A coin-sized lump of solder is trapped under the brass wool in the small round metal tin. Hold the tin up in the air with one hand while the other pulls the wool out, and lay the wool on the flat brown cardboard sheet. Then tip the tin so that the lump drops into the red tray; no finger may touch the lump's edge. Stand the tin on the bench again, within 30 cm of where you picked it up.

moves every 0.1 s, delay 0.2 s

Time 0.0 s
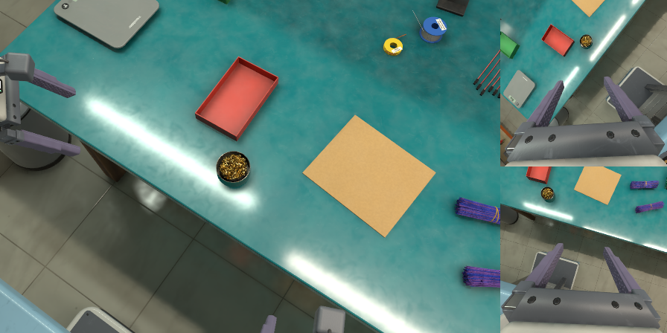C567 R520652258512590542593505464080e452557214 L439648331539590519518513402080e384556261

hold
R500500502500499500500 L502502500
R500501504501498500500 L506507501499501498500
R500503510503495501500 L513516502497503496500
R501505516504491502500 L522526503496505493500
R501508524506487503500 L531536504494507491500
R501510531508484503500 L538545506494508489500
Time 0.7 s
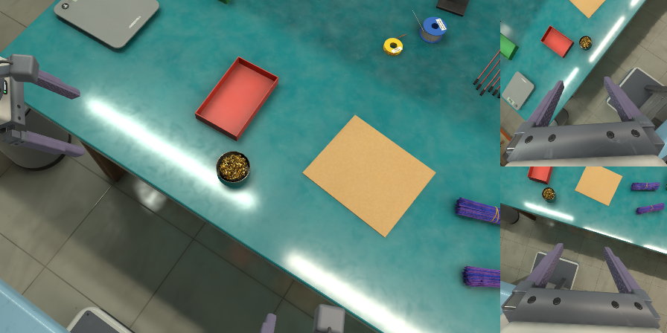C567 R520652259511590543594505466080e453557214 L441650331541590518517512402080e386556263

R500512536509482503500 L541551508494508487500
R501513538511481502500 L542553509495507486500
R502514539512481502500 L541554511496506485500
R503515541513482501500 L541555513497505485500
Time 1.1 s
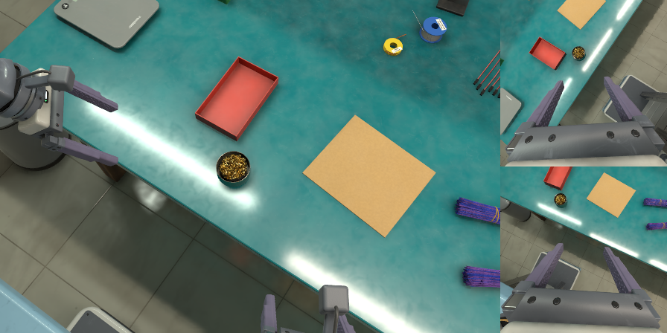C567 R521655268500586550598510482080e464556217 L452663333552585508509504400080e395557281

R503517542513482500500 L539556515498504485500
R504519543514483499500 L537557516499503485500
R504522543515484497500 L534558517500502486500
R506526543516485496500 L532559517501502487500
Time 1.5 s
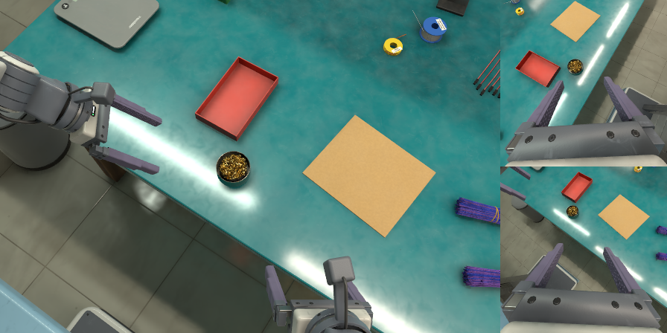C567 R521660283486578561599513507080e485559226 L467683337566575500502498400080e411571311

R506527541516486495500 L528557516502501489500
R506527537514488495500 L525553515503500490500
R505522530511491495500 L519544512502500492500
R503516521508494496500 L513532508502500494500
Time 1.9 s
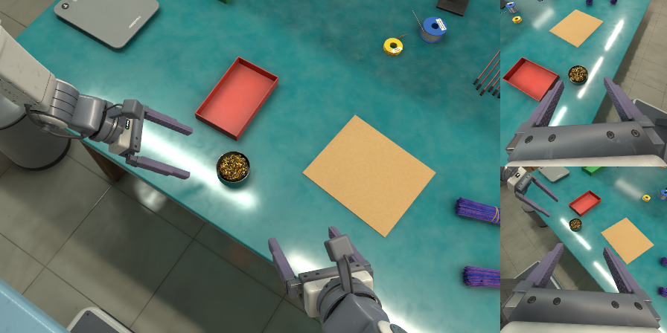C567 R522667295478569569597508523080e498564233 L476699341575567498500498400080e418586325

R502510513505497497500 L508519505
L504509502
hold
R500500501501500500500
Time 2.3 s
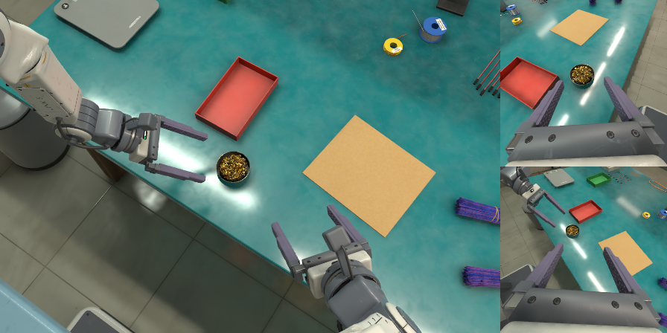C567 R524674303475562574595500532080e507571239 L481711345579561499499500400080e424601333

R500500500
hold
hold
L502504500
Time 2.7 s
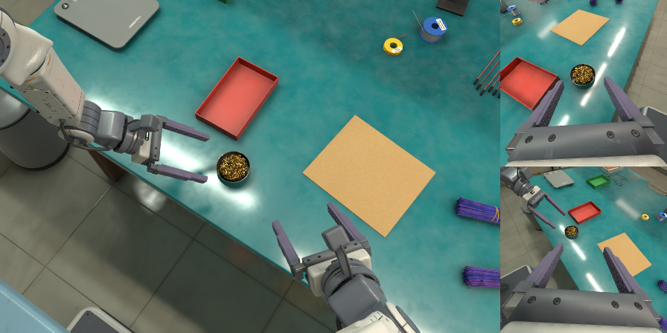C567 R524674304475562575595500532080e508571239 L481712345579561500500500400080e424601333

L505508500
L512516501
L518523501
L525529501
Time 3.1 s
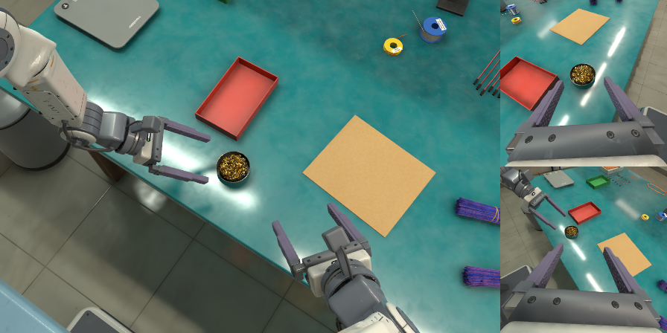C567 R524674303475562575595500532080e508571239 L483714345579561500500500400080e425603333

L529530501
L528527500
L525521500
L519515500
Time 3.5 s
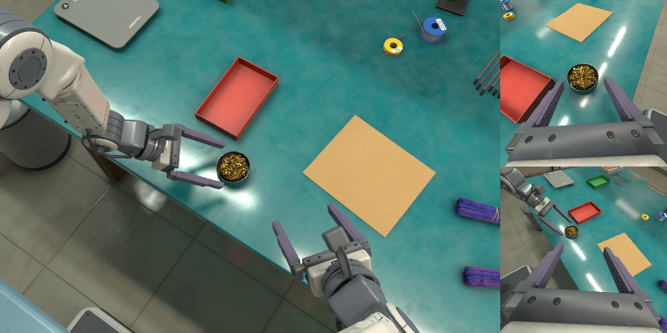C567 R524674303475562575595500532080e508571239 L490722345579561499499500400080e430610334

L514511499
L508507500
hold
L502501500
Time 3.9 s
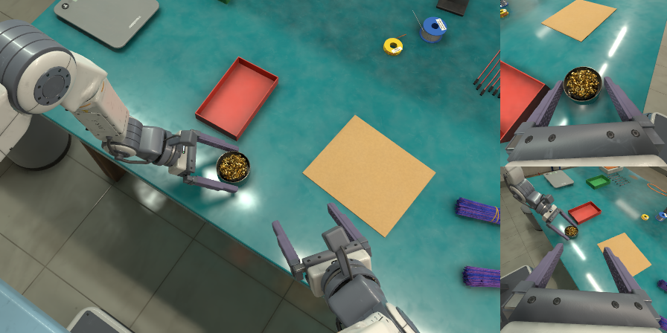C567 R524674304475562575595500532080e508571239 L496728345579561500499500400080e436617332

L500500500500500500460
L500500500500500500460
L500500499500500500460
L500500500500500500490
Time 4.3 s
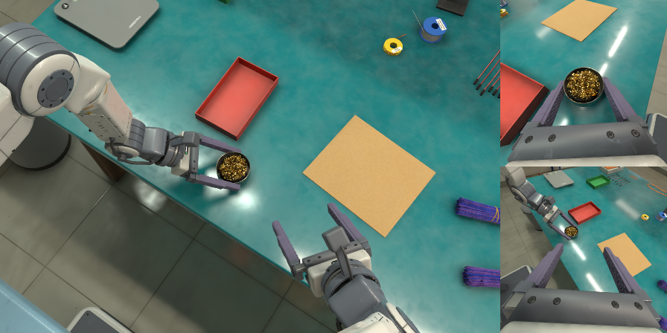C567 R524674303475562575595500532080e508571239 L497728345580561500499500400071e436618332

L500500500500500500490
L500500500500500500490
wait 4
R499500502501499499500 L500495500
R498500505502497497500 L500489500
R495500511505495494500 L501478502504501500500
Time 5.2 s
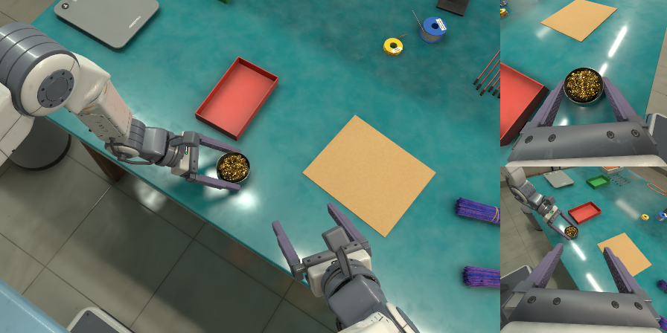C567 R524674304475562575595500532080e508571239 L497728345580561500500500400071e436618332

R493500516508493491497 L502471505508503499500
R491501522510491487500 L504468508513505499500
R490501525512489485500 L506469511518506498500
R489501527513488484500 L507470513521507498500
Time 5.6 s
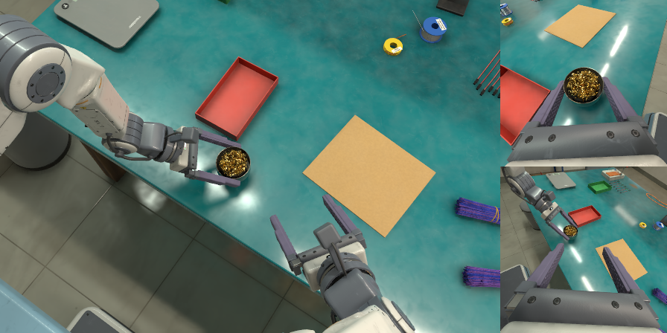C567 R522674307475559577592491537077e508572241 L497721346580560501498505400071e436613331

R489501528513488484497 L507471514522508498500
R488501528513488483500 L508471514522508497500
R488500528514487483500 L508471513522508497500
R487500528514487483500 L508470513523508496500
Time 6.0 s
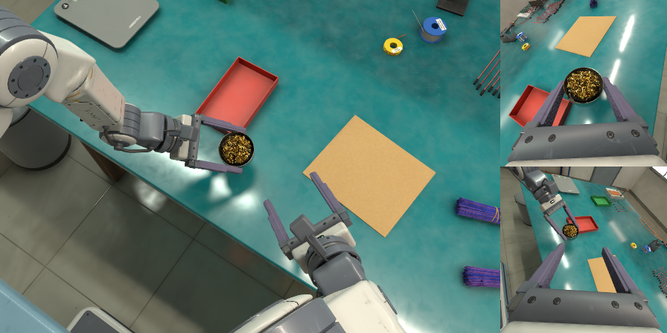C567 R518675317474551582582467547074e510575247 L499711351581557509489530405071e434604328

R487501528514487483496 L508470513523508496500
R487501528514488483500 L508470514523507495500
R488501528514488484500 L508470513522507495500
R488501527514488484500 L508470513522508494500
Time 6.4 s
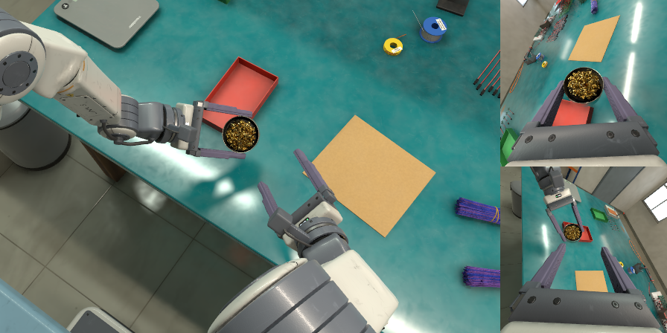C567 R515675325471545585569448551070e510578252 L502702354584552515484551415071e433601326

R488501527513488484497 L508470513522508494500
R487501527513488483500 L508470513522508493500
R487500528514488483500 L508469512521507493500
R486501527514487483500 L508472511520507493500
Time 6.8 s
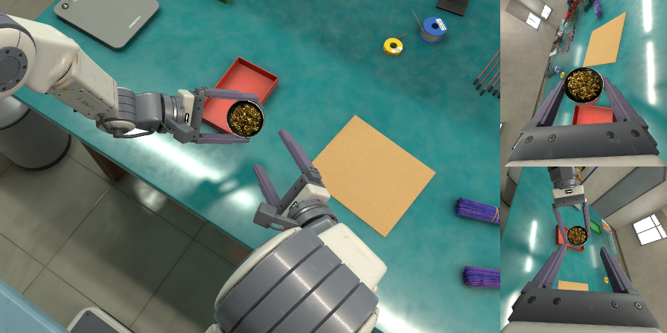C567 R511675334467537587551429549067e511583259 L504693359589542519481571432071e432598325

R487501527513487484497 L507475510518506494500
R488501525512488485500 L505481507514505495500
R489501522511490486500 L503486505509504497500
R492501517509492489500 L502492503505502498500
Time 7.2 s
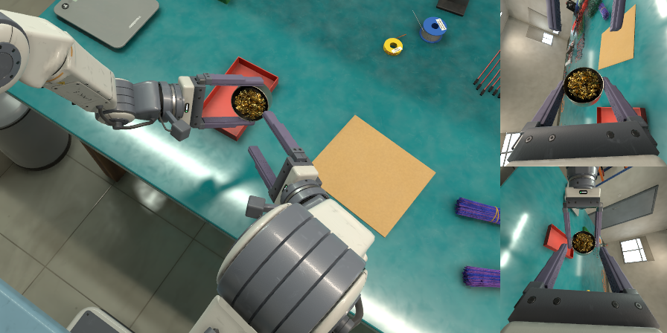C567 R506676344460530586527414543064e511589266 L507684363593531520482586452071e430597326

R494501512506495493500
R497500507504497496500
hold
hold
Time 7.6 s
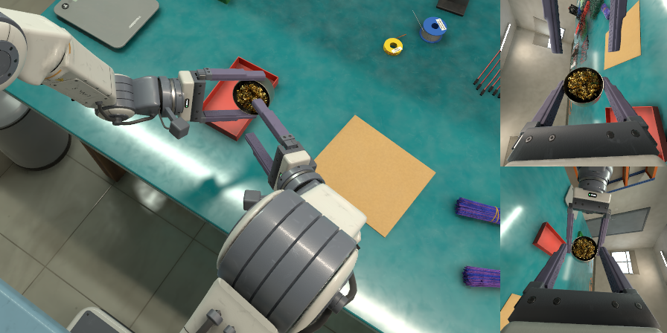C567 R504676348456527586516408537064e511592269 L507682363594529520482588456071e430597326

hold
hold
R497504509501500499472 L500499500504500499500
R495508518503500499500 L500499500508500497500
R493511523506500497500 L500498500512500495500
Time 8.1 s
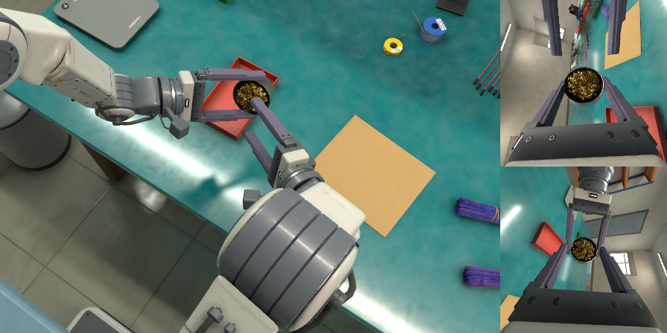C567 R504676349456526586515408536061e511593270 L507682363594528520483588456071e430597326

R494511521509500496500 L500498501515500494500
R496508516513501495500 L500496501517500493500
R498506511516501494500 L500497501519500492500
R499505506518501493500 L500496500520500491500
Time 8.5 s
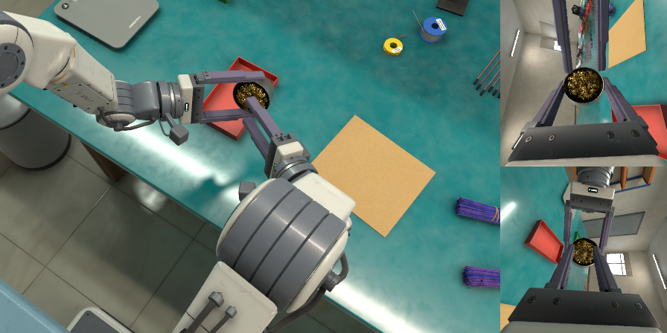C567 R502679355457522587511405529036e510600275 L507681364595521523487594469071e431600327

R500504503521500491500 L500496500522500490500
R500503502522500490500 L500496500523500490500
R500503501523500490500 L500496500523500490500
R501503501523500491500 L500496500523500490500
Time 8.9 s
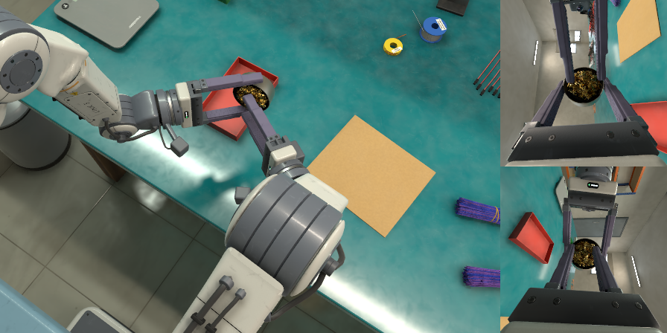C567 R501680357458509590505401512036e512606278 L508680364596508526495599488071e433605329

R501503501523500491500 L500496499523500490500
R501503501523500491500 L500496499522500490500
R500502501522500491500 L499496499522500491500
R500502500521500491500 L499496499521500491500
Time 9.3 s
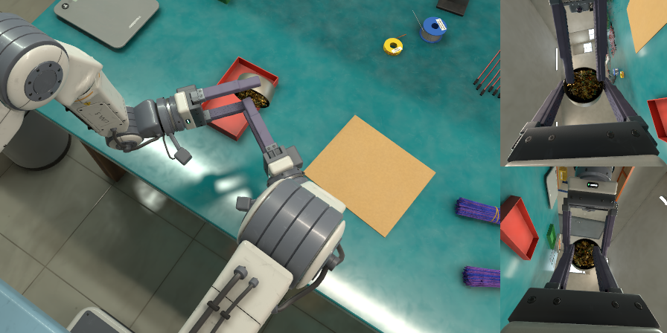C567 R501681358458491590495401487036e514618282 L508679364596491526505599513071e435614332

R499501499520500492500 L499496499520500492500
R499501497518500493500 L499497499517500492500
R498501496515500494500 L499497499515500494500
R498500495511501496500 L499498499511500495500
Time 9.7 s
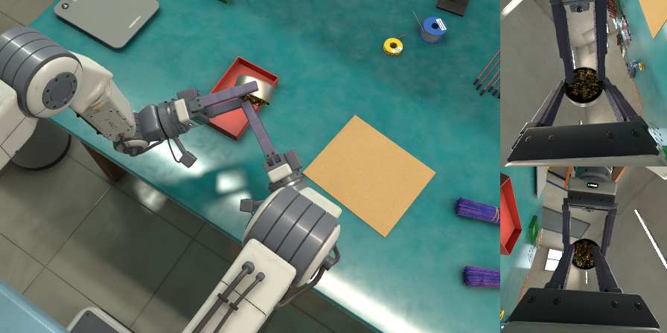C567 R501682358455472585484409461036e515632284 L508678363594475521516591539071e436624334

R498500494
R498499494501500500500 L500500500501500499500
R498499495496500501500 L500500500496500502500
R498497496491500504500 L500501500490500504500
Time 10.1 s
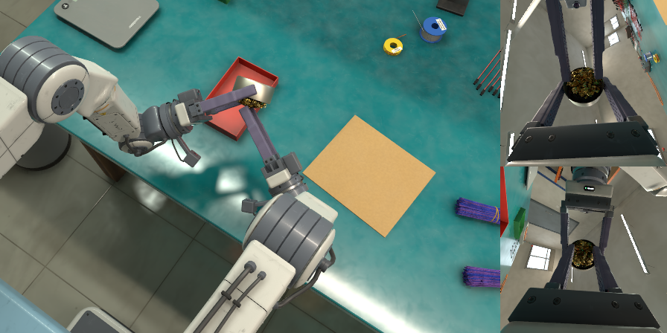C567 R501682357455464581480415451036e515636284 L507677363593468518520585549071e436627335

R499497498485500506500 L501501501485500506500
R500496500481500508500 L501502501481500508500
R501497501479500509500 L501503501479500509500
R500497501478500509500 L500504500478500510500
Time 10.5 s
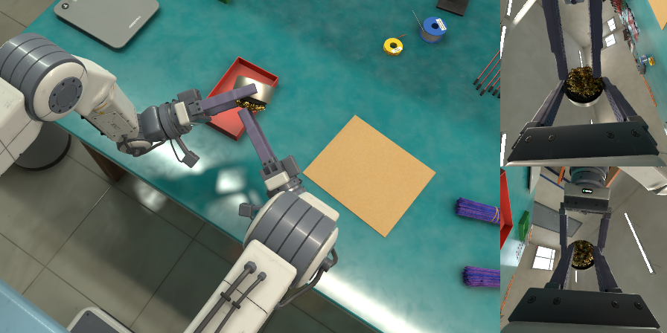C567 R500682355456469584483411458036e515632284 L507677363594472520517589542071e436624334

R500497501477500510500 L500504501477500510500
R500497501477500509500 L500503501477500510500
R500497500477500509500 L500503500477500509500
R500497500478500509500 L500503500479500509500
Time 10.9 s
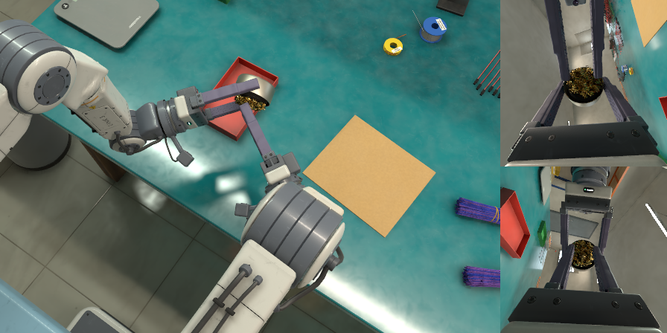C567 R501681356458486590492402481036e514620282 L508679364596488525508598519071e435616332

R500496500480500508500 L500503499480500508500
R500497500484500507500 L500502500484500507500
R500497500488500505500 L500502500488500505500
hold
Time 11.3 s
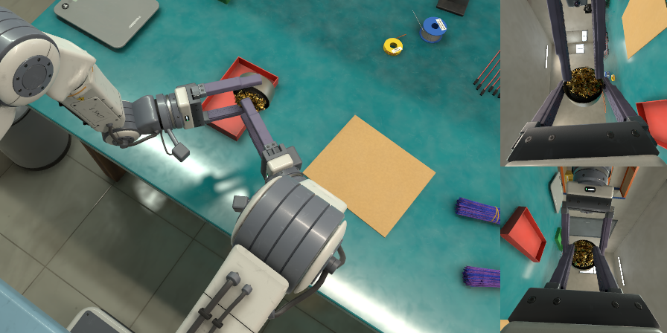C567 R501680356458506591503400508036e512606278 L508680364596505526497600492071e433606329

L500500500
hold
hold
hold
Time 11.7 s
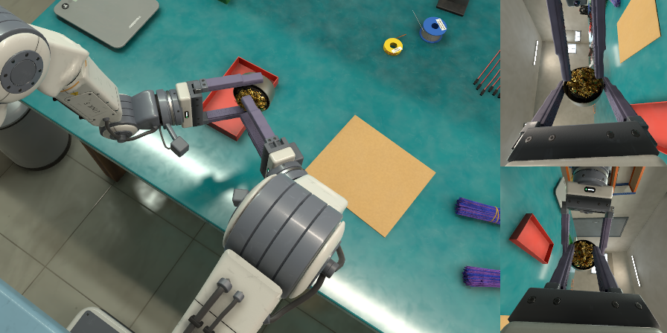C567 R501679356458512590507402516036e511603277 L508680364596510525494598484071e433604329

R500500500500500500534
hold
hold
hold
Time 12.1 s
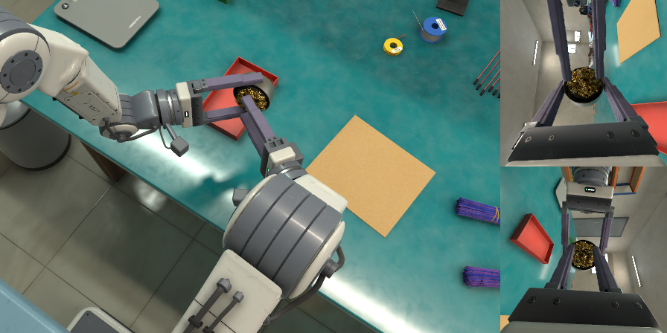C567 R501679356458512590507402516063e511603277 L508680364596510525494598484071e433604329

R501500501
R502500504
R502500506
R502500507
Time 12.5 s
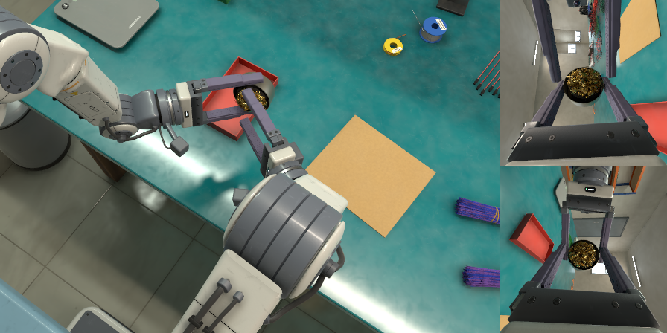C567 R501679356458512590507402516070e511603277 L508680364596510525494599484071e433604329

R502500506
R502500504
hold
hold
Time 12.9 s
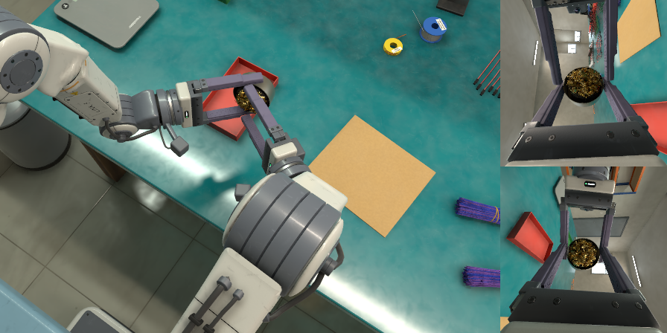C567 R502679358458512590507402516070e511604278 L508680364596510525494598484071e433604329

R500500500500500500483
hold
hold
hold
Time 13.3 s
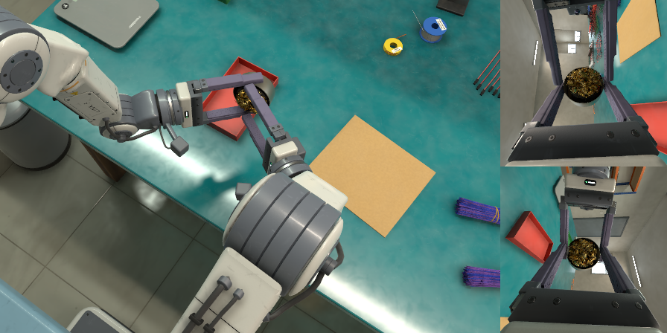C567 R502679358458512590507402516060e511604278 L508680364596510525494599484071e433604329

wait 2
R499499498499500500490 L500500500499500501500
R498498496498500501500 L500500500498500501500
R497497492496500502500 L500500499496500502500
R496496489494500503500 L499501499494500503500
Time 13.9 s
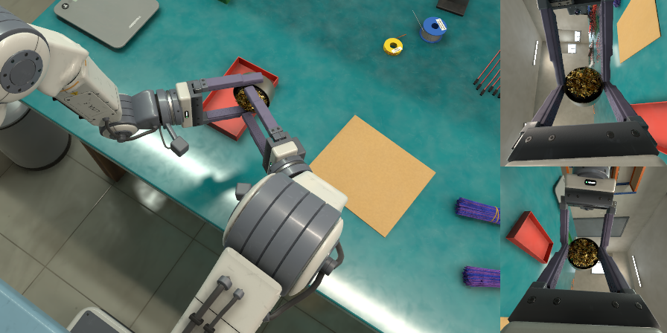C567 R502679358458512590507402516059e511604278 L508680364596511525493598484071e433604329

R494494485491500504500 L499501499491500504500
R493492481490500504500 L499501500490500504500
R497491476490502506500
R504492472491505509500 L500501500496500502500
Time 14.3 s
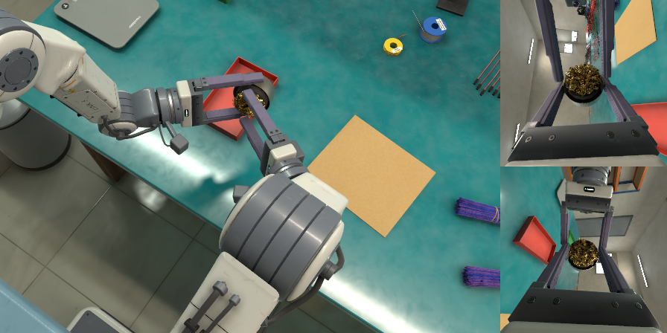C567 R500678355458516589509403522059e510600276 L508681363596515524491597478071e432602328

R513496471491509512500 L500501501
R520502473490512514500 L500502502500501501500
R528510482489514515500 L500504505501502502500
R533518491488515516500 L500506508503504504500
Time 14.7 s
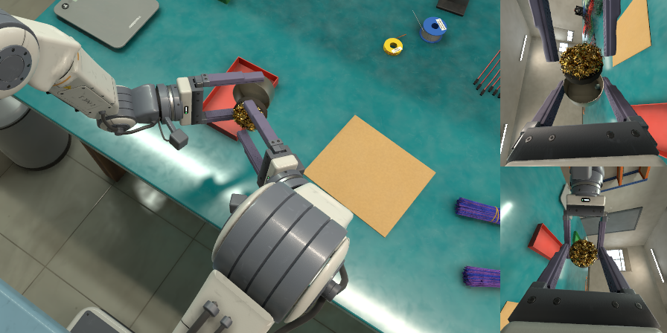C567 R501676347460522589519407532059e510593271 L507681363595519523488595472071e431600328

R537523499488515517500 L500509511504506505500
R539525502488515517500 L499512514505507507500
R540525503488515516500 L499514516505509508500
R540525502488515516500 L499516518506510509500
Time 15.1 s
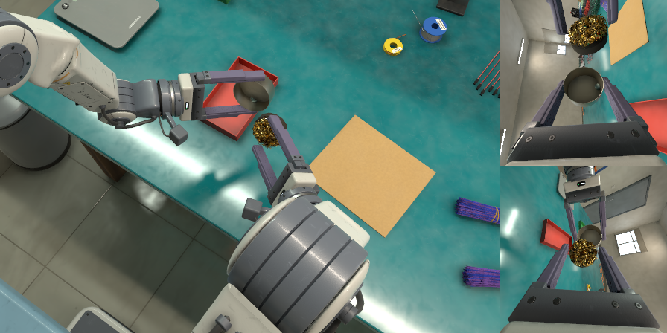C567 R511680343470528591540417538059e513593268 L508683366596522520484595474071e430602329

R540525502489516516500 L499517520506511510500
R540526502489516516500 L499518521506511510500
R539526502489515516500 L499517521506510510500
R539526502488515516500 L498518521507510510500
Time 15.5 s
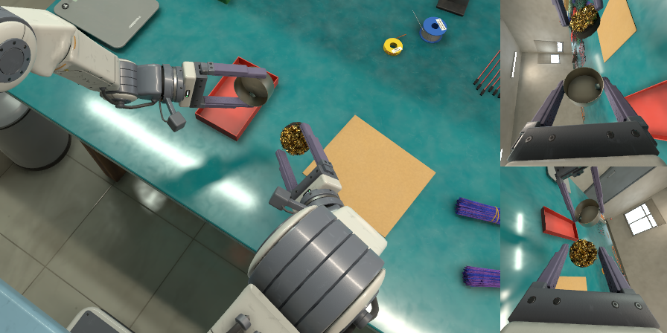C567 R524688344479535591560431540059e518597267 L507688371595530511473595482071e428605333

R539526502488515516500 L498517521507510510500
R539526502488515517500 L498517521507511510500
R539526502488515516500 L498517521507511510500
R539526501488516516500 L498517521507511510500
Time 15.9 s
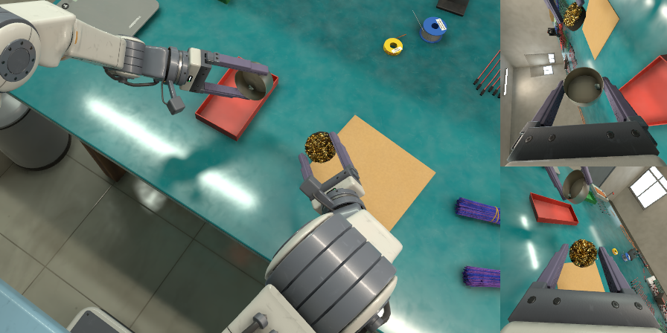C567 R538698345488545588580451536059e522604267 L507694379591541502459591494071e426612337

R539526501488516516500 L497518522507510510500
R538526501488516516500 L497518522506510510500
R538526501488515516500 L498517520506510509500
R538525501489515516500 L498515519506509508500
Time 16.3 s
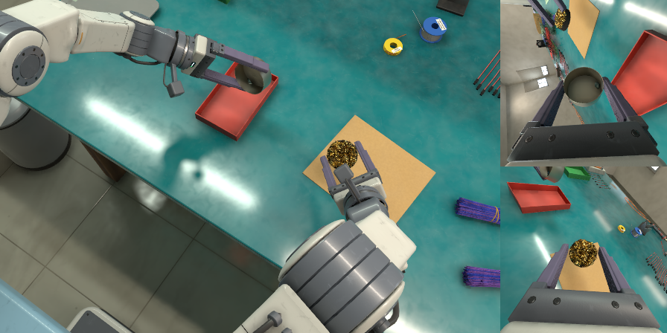C567 R550707345493555583592472526059e525610268 L506700385586551494449586507071e426621340

R536524500489515515500 L498513516505508507500
R532521500491513514500 L498511513504506506500
R524516500493510511500 L499508509503504504500
R517511500495508507500 L499505506502503503500
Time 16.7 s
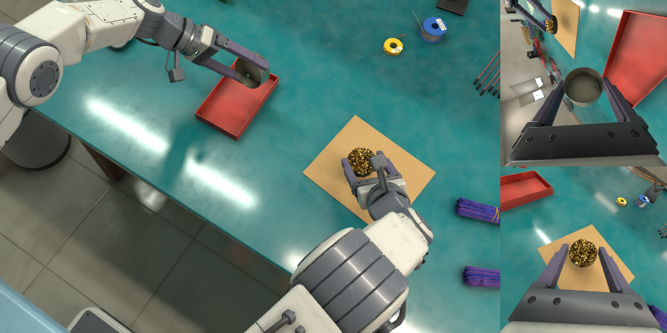C567 R562715346495564576599491514059e528618268 L506705391580559489443580517071e426632342

R510506500497505504500
hold
hold
hold
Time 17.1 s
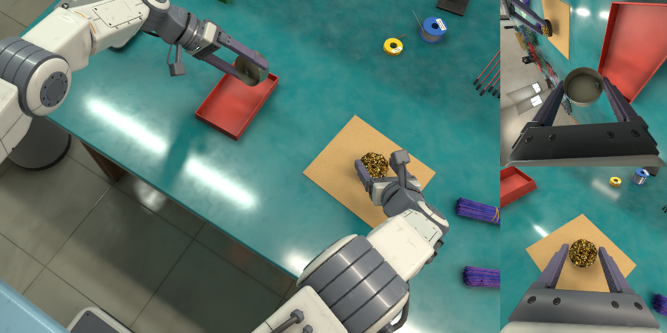C567 R567718346496568573600499506059e529622268 L505706393578562487441578521071e426636342

hold
R500503500
R499507500
R499512499
R499514499
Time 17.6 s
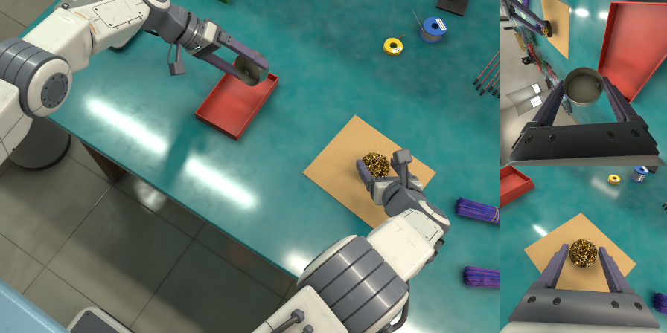C567 R568719346496568573600500505059e530623268 L505706393577562487441578521071e426636342

R500514499500499500500
R500512499500499500521
hold
R500504500
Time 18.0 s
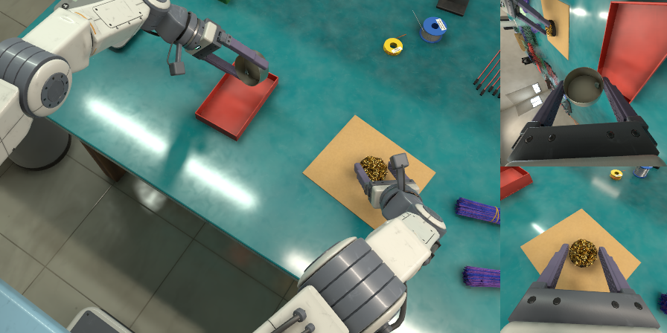C567 R567723346496568573600500506059e530626268 L505706393577562487441578521071e426636342

hold
hold
hold
hold
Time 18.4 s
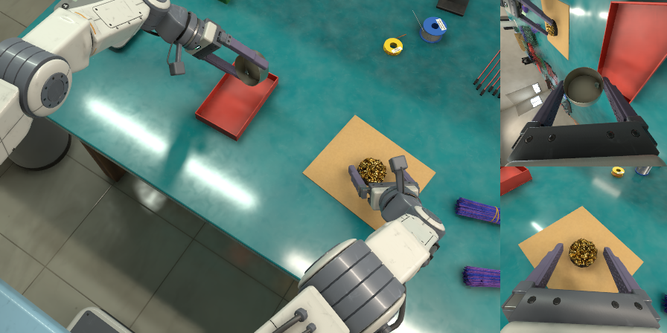C567 R567725346495568573600500506080e530628268 L505706393577562487441578521071e426636342

R500495496 L500501500502500500500
R500489491 L499501500504500499500
R502478481 L499502499509501498500
R503469471 L498503499514502497500
R507463459 L498504498518502497500
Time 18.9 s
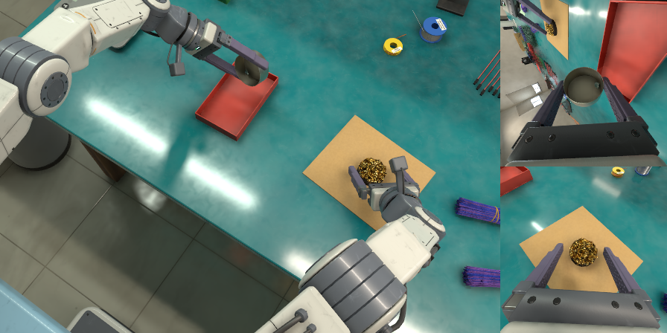C567 R567723344495568573600500506080e531624267 L505707393578562489441578523071e426634342

R510461450 L497505498521502497500
R513464447 L496505497523501497500
R513468450 L495504497524501496500
R510476460 L495502497525500496500
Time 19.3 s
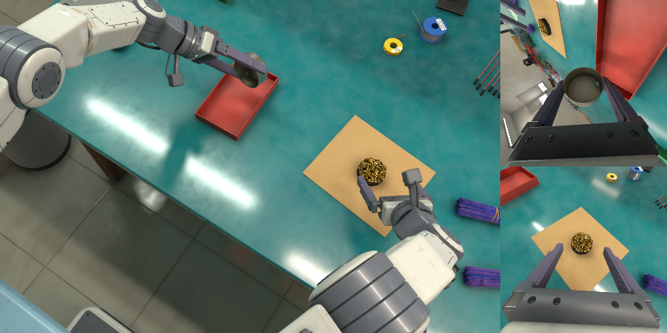C567 R569713333496568573600500506080e532614261 L505708393580561497444575537071e426628341

R507484472 L495501497524499496500
R504491484 L495500497523499496500
L495499497522499494500
L495498498520499492500
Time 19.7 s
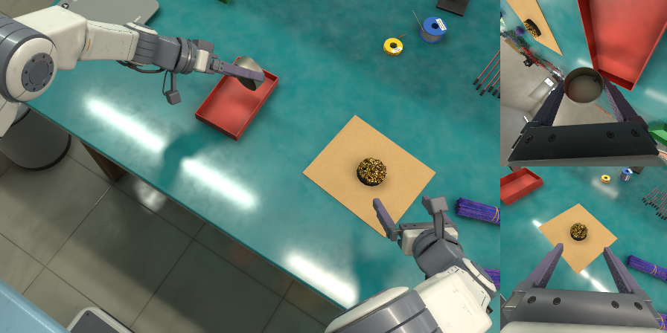C567 R573704320496568573600500506080e533605252 L504709392582555513448565555071e427621339

L496498498518499491500
L496499498515499490500
L496499498514499489500
L496499498513500488500
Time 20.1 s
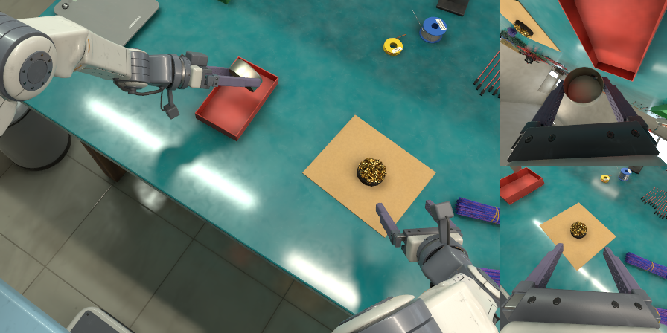C567 R574704318495568573600500506080e533604250 L502709391586545525451555568071e427620338

L496498497512500489500
L497498498510500491500
L497499498507500493500
hold
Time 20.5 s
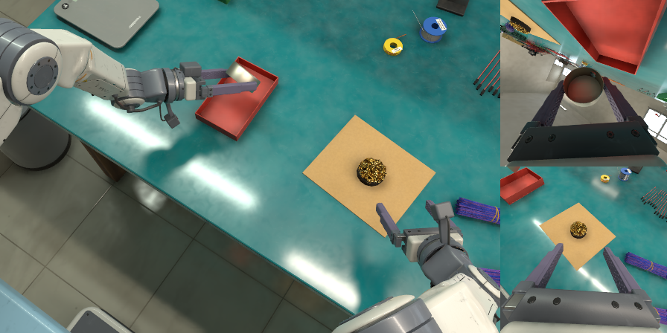C567 R574703318495568573600500506080e533604250 L501708390590530531457549576071e427625340

L499499499502500497500
hold
hold
L500500500
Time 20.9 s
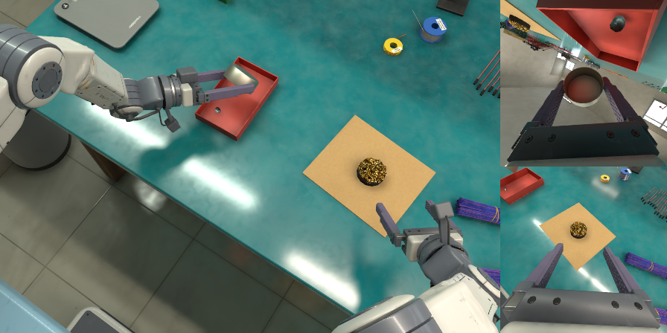C567 R574704318495568573600500506080e533604250 L501708389592523533460547579071e427628340

hold
hold
L500500500
hold
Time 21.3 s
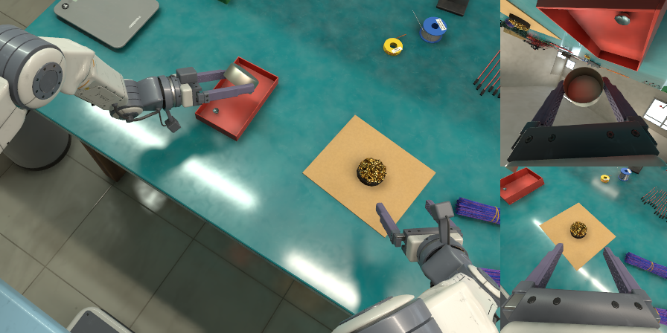C567 R574704318495568573600500506080e533604250 L501708389592522533461547579071e427628340

L500499499499499500500
L500498498497498500500
L500496497492496499500
L499494496487495499500
L499492494482493498500
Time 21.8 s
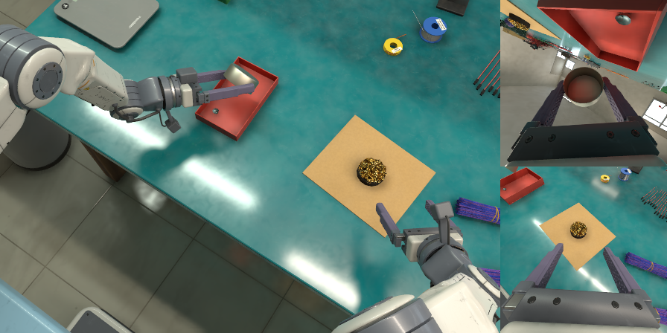C567 R574704318495568573600500506080e533604250 L501708389591523534459549577071e427627340

L499491492479492498500
L499491491477491498500
L499492490477490498500
L498493489476490497500
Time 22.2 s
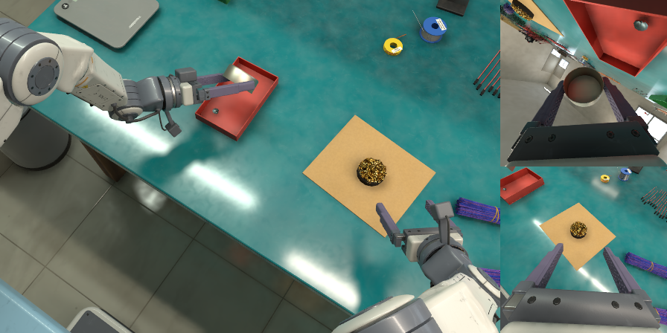C567 R574704318495568573600500506080e533604250 L500706388590527536456561566071e428622339

L498494488476490497500
L498496486476490497500
L498498485477490498500
L498500483477490498500
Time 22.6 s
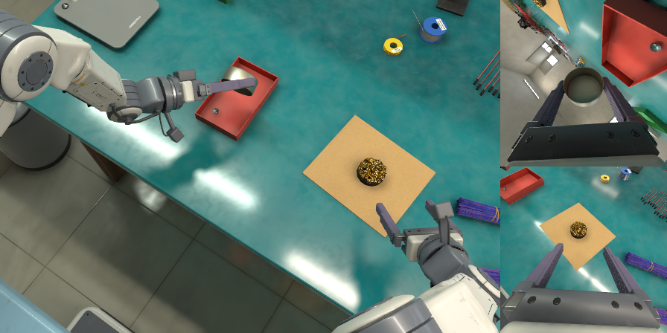C567 R574704318495568573600500506080e533604250 L500704384586535537452579539071e430613335

L498500483476490498500
L498501482476491498500
L498501482476490497500
L498501481476490497500
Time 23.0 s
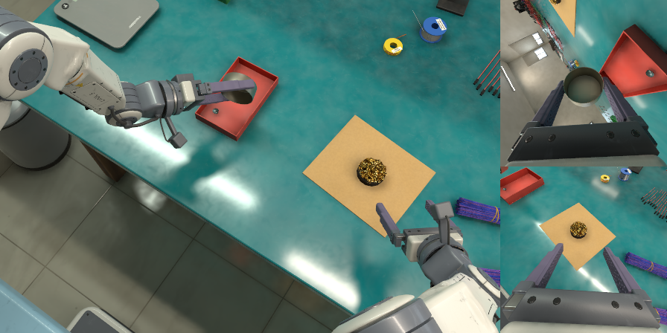C567 R574704318495568573600500506080e533604250 L499704378583542537451587511071e431608332

L499501481476490497500
L498501481476490498500
L498502481476491498500
L498502481476491498500
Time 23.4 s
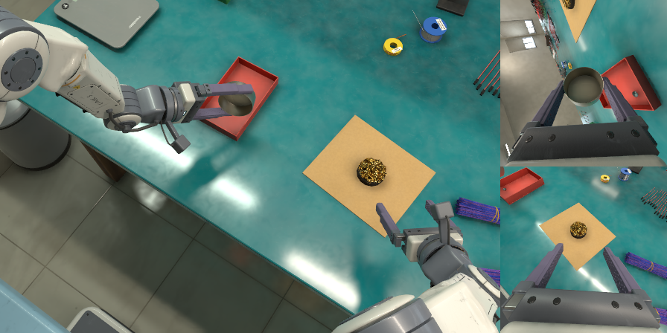C567 R574704318495568573600500506080e533604250 L499704373581548534454588486071e432605330

L498504481476490498500
L498505481477490497500
L498508481477490497500
L498510482476490497500
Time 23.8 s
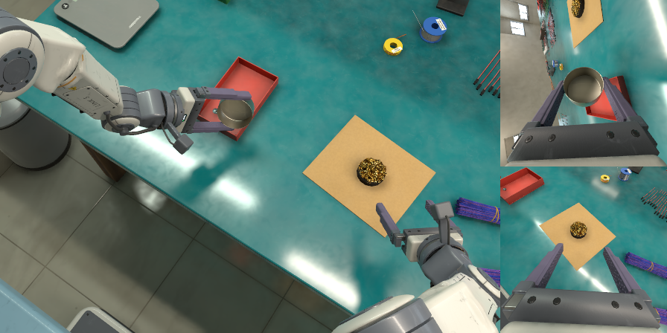C567 R574704318495568573600500506080e533604250 L498705366579555528460580455071e432601327

L499512483476490498500
L499514483476490498500
L499515483476490498500
L498516483476490498500
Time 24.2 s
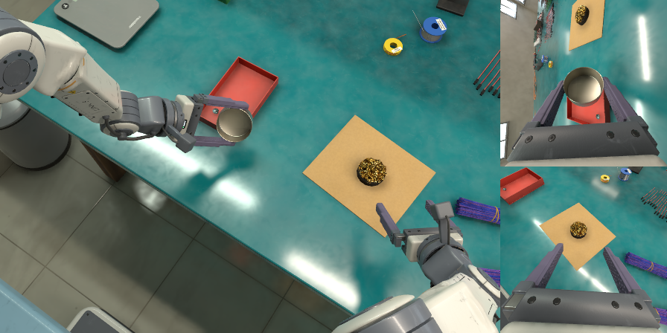C567 R574704318495568573600500506080e533604250 L498708361578559523468568434071e433601327

L498516483476490497500
L498516483476490497500
L499516483476490497500
L499515484476491498500
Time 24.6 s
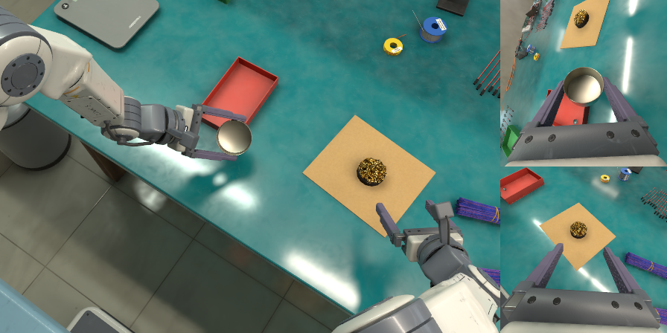C567 R574704318495568573600500506080e533604250 L497713355577562514479546414071e434605328

L499515483476491498500
L499515484477491498500
L499515484478490498500
L499516487482492498500
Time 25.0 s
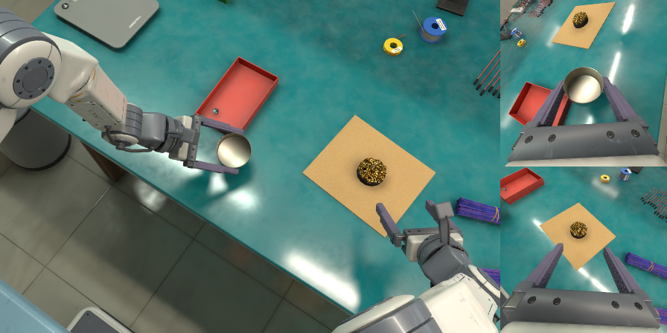C567 R574704318495568573600500506080e533604250 L497718350578562507489525404071e435608329

L499518491487494498500
L499519495492497499500
L499518497496498499510
L500512499
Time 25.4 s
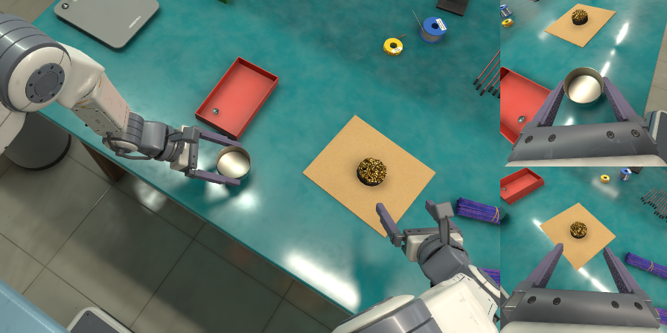C567 R574703318495568573600500506080e533604250 L497723346579561501498504400071e436613331

L500507499
L500503500
hold
hold
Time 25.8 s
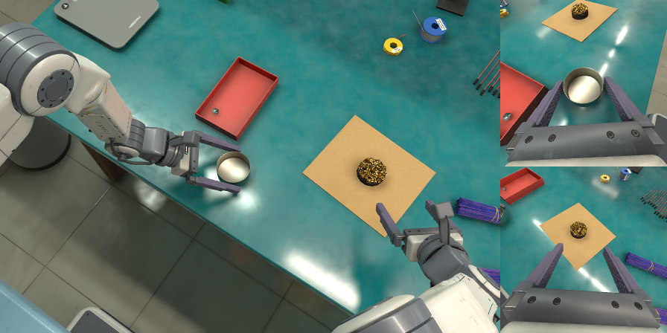C567 R574704318495568573600500506080e533604250 L497728345580561500500500400080e436618332

hold
L496497500
L490493500
L480484500
L471476501
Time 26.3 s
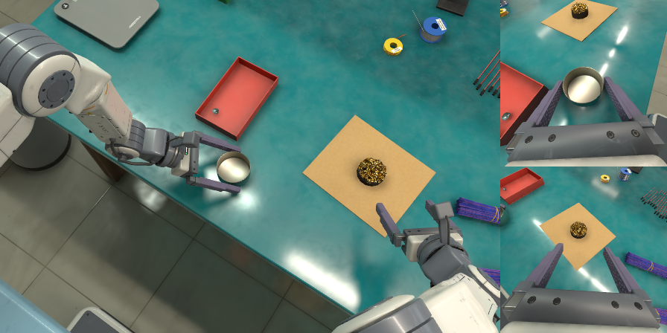C567 R574704318495568573600500506080e533604250 L496728345580561500500500400080e436617332

L462467502
L457460503
L458458505
L463461505
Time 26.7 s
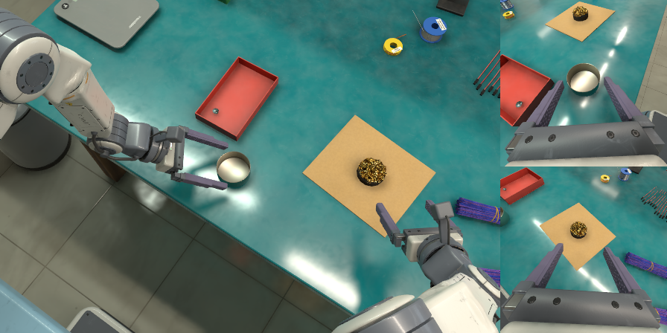C567 R574704318495568573600500506080e533604250 L489722346580561500500500400080e430611334

L472469504
L481478503
L489488501
L495494501
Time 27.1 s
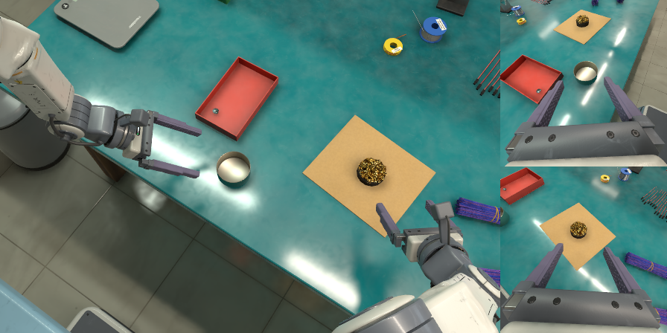C567 R574703318495568573600500506080e533604250 L475708347580561500500501400080e418597333

L498498500
hold
hold
hold
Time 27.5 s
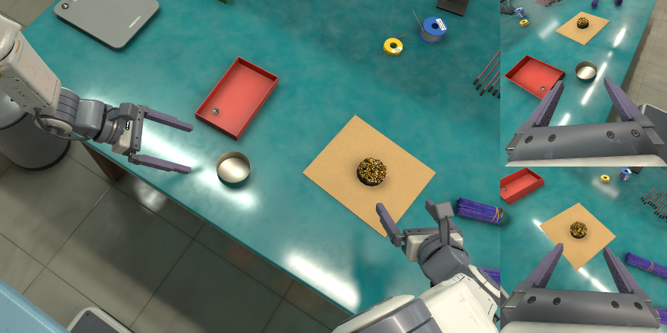C567 R574704318495568573600500506080e533604250 L473706347580561500500500400080e417596333

hold
hold
hold
hold
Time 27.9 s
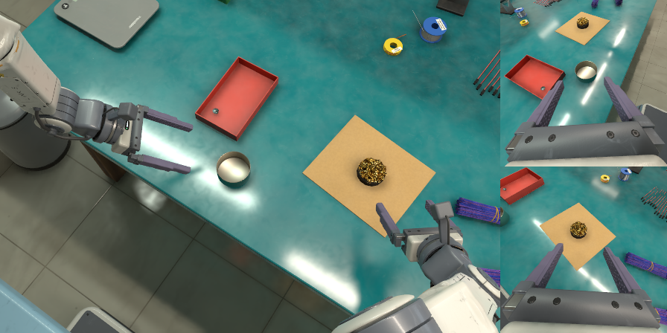C567 R574703318495568573600500506080e533604250 L473706347580561500500500400080e417596333

hold
hold
hold
hold
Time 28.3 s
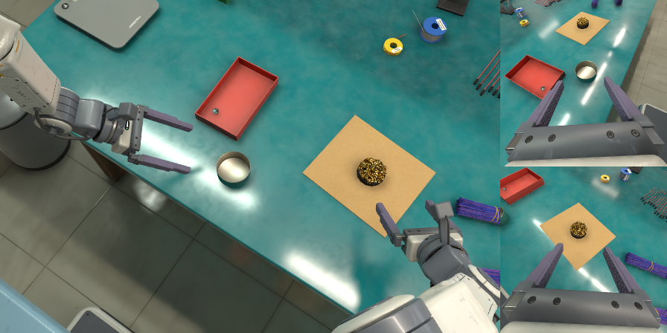C567 R574703318495568573600500506080e533604250 L473706347580561500500500400080e417596333

done
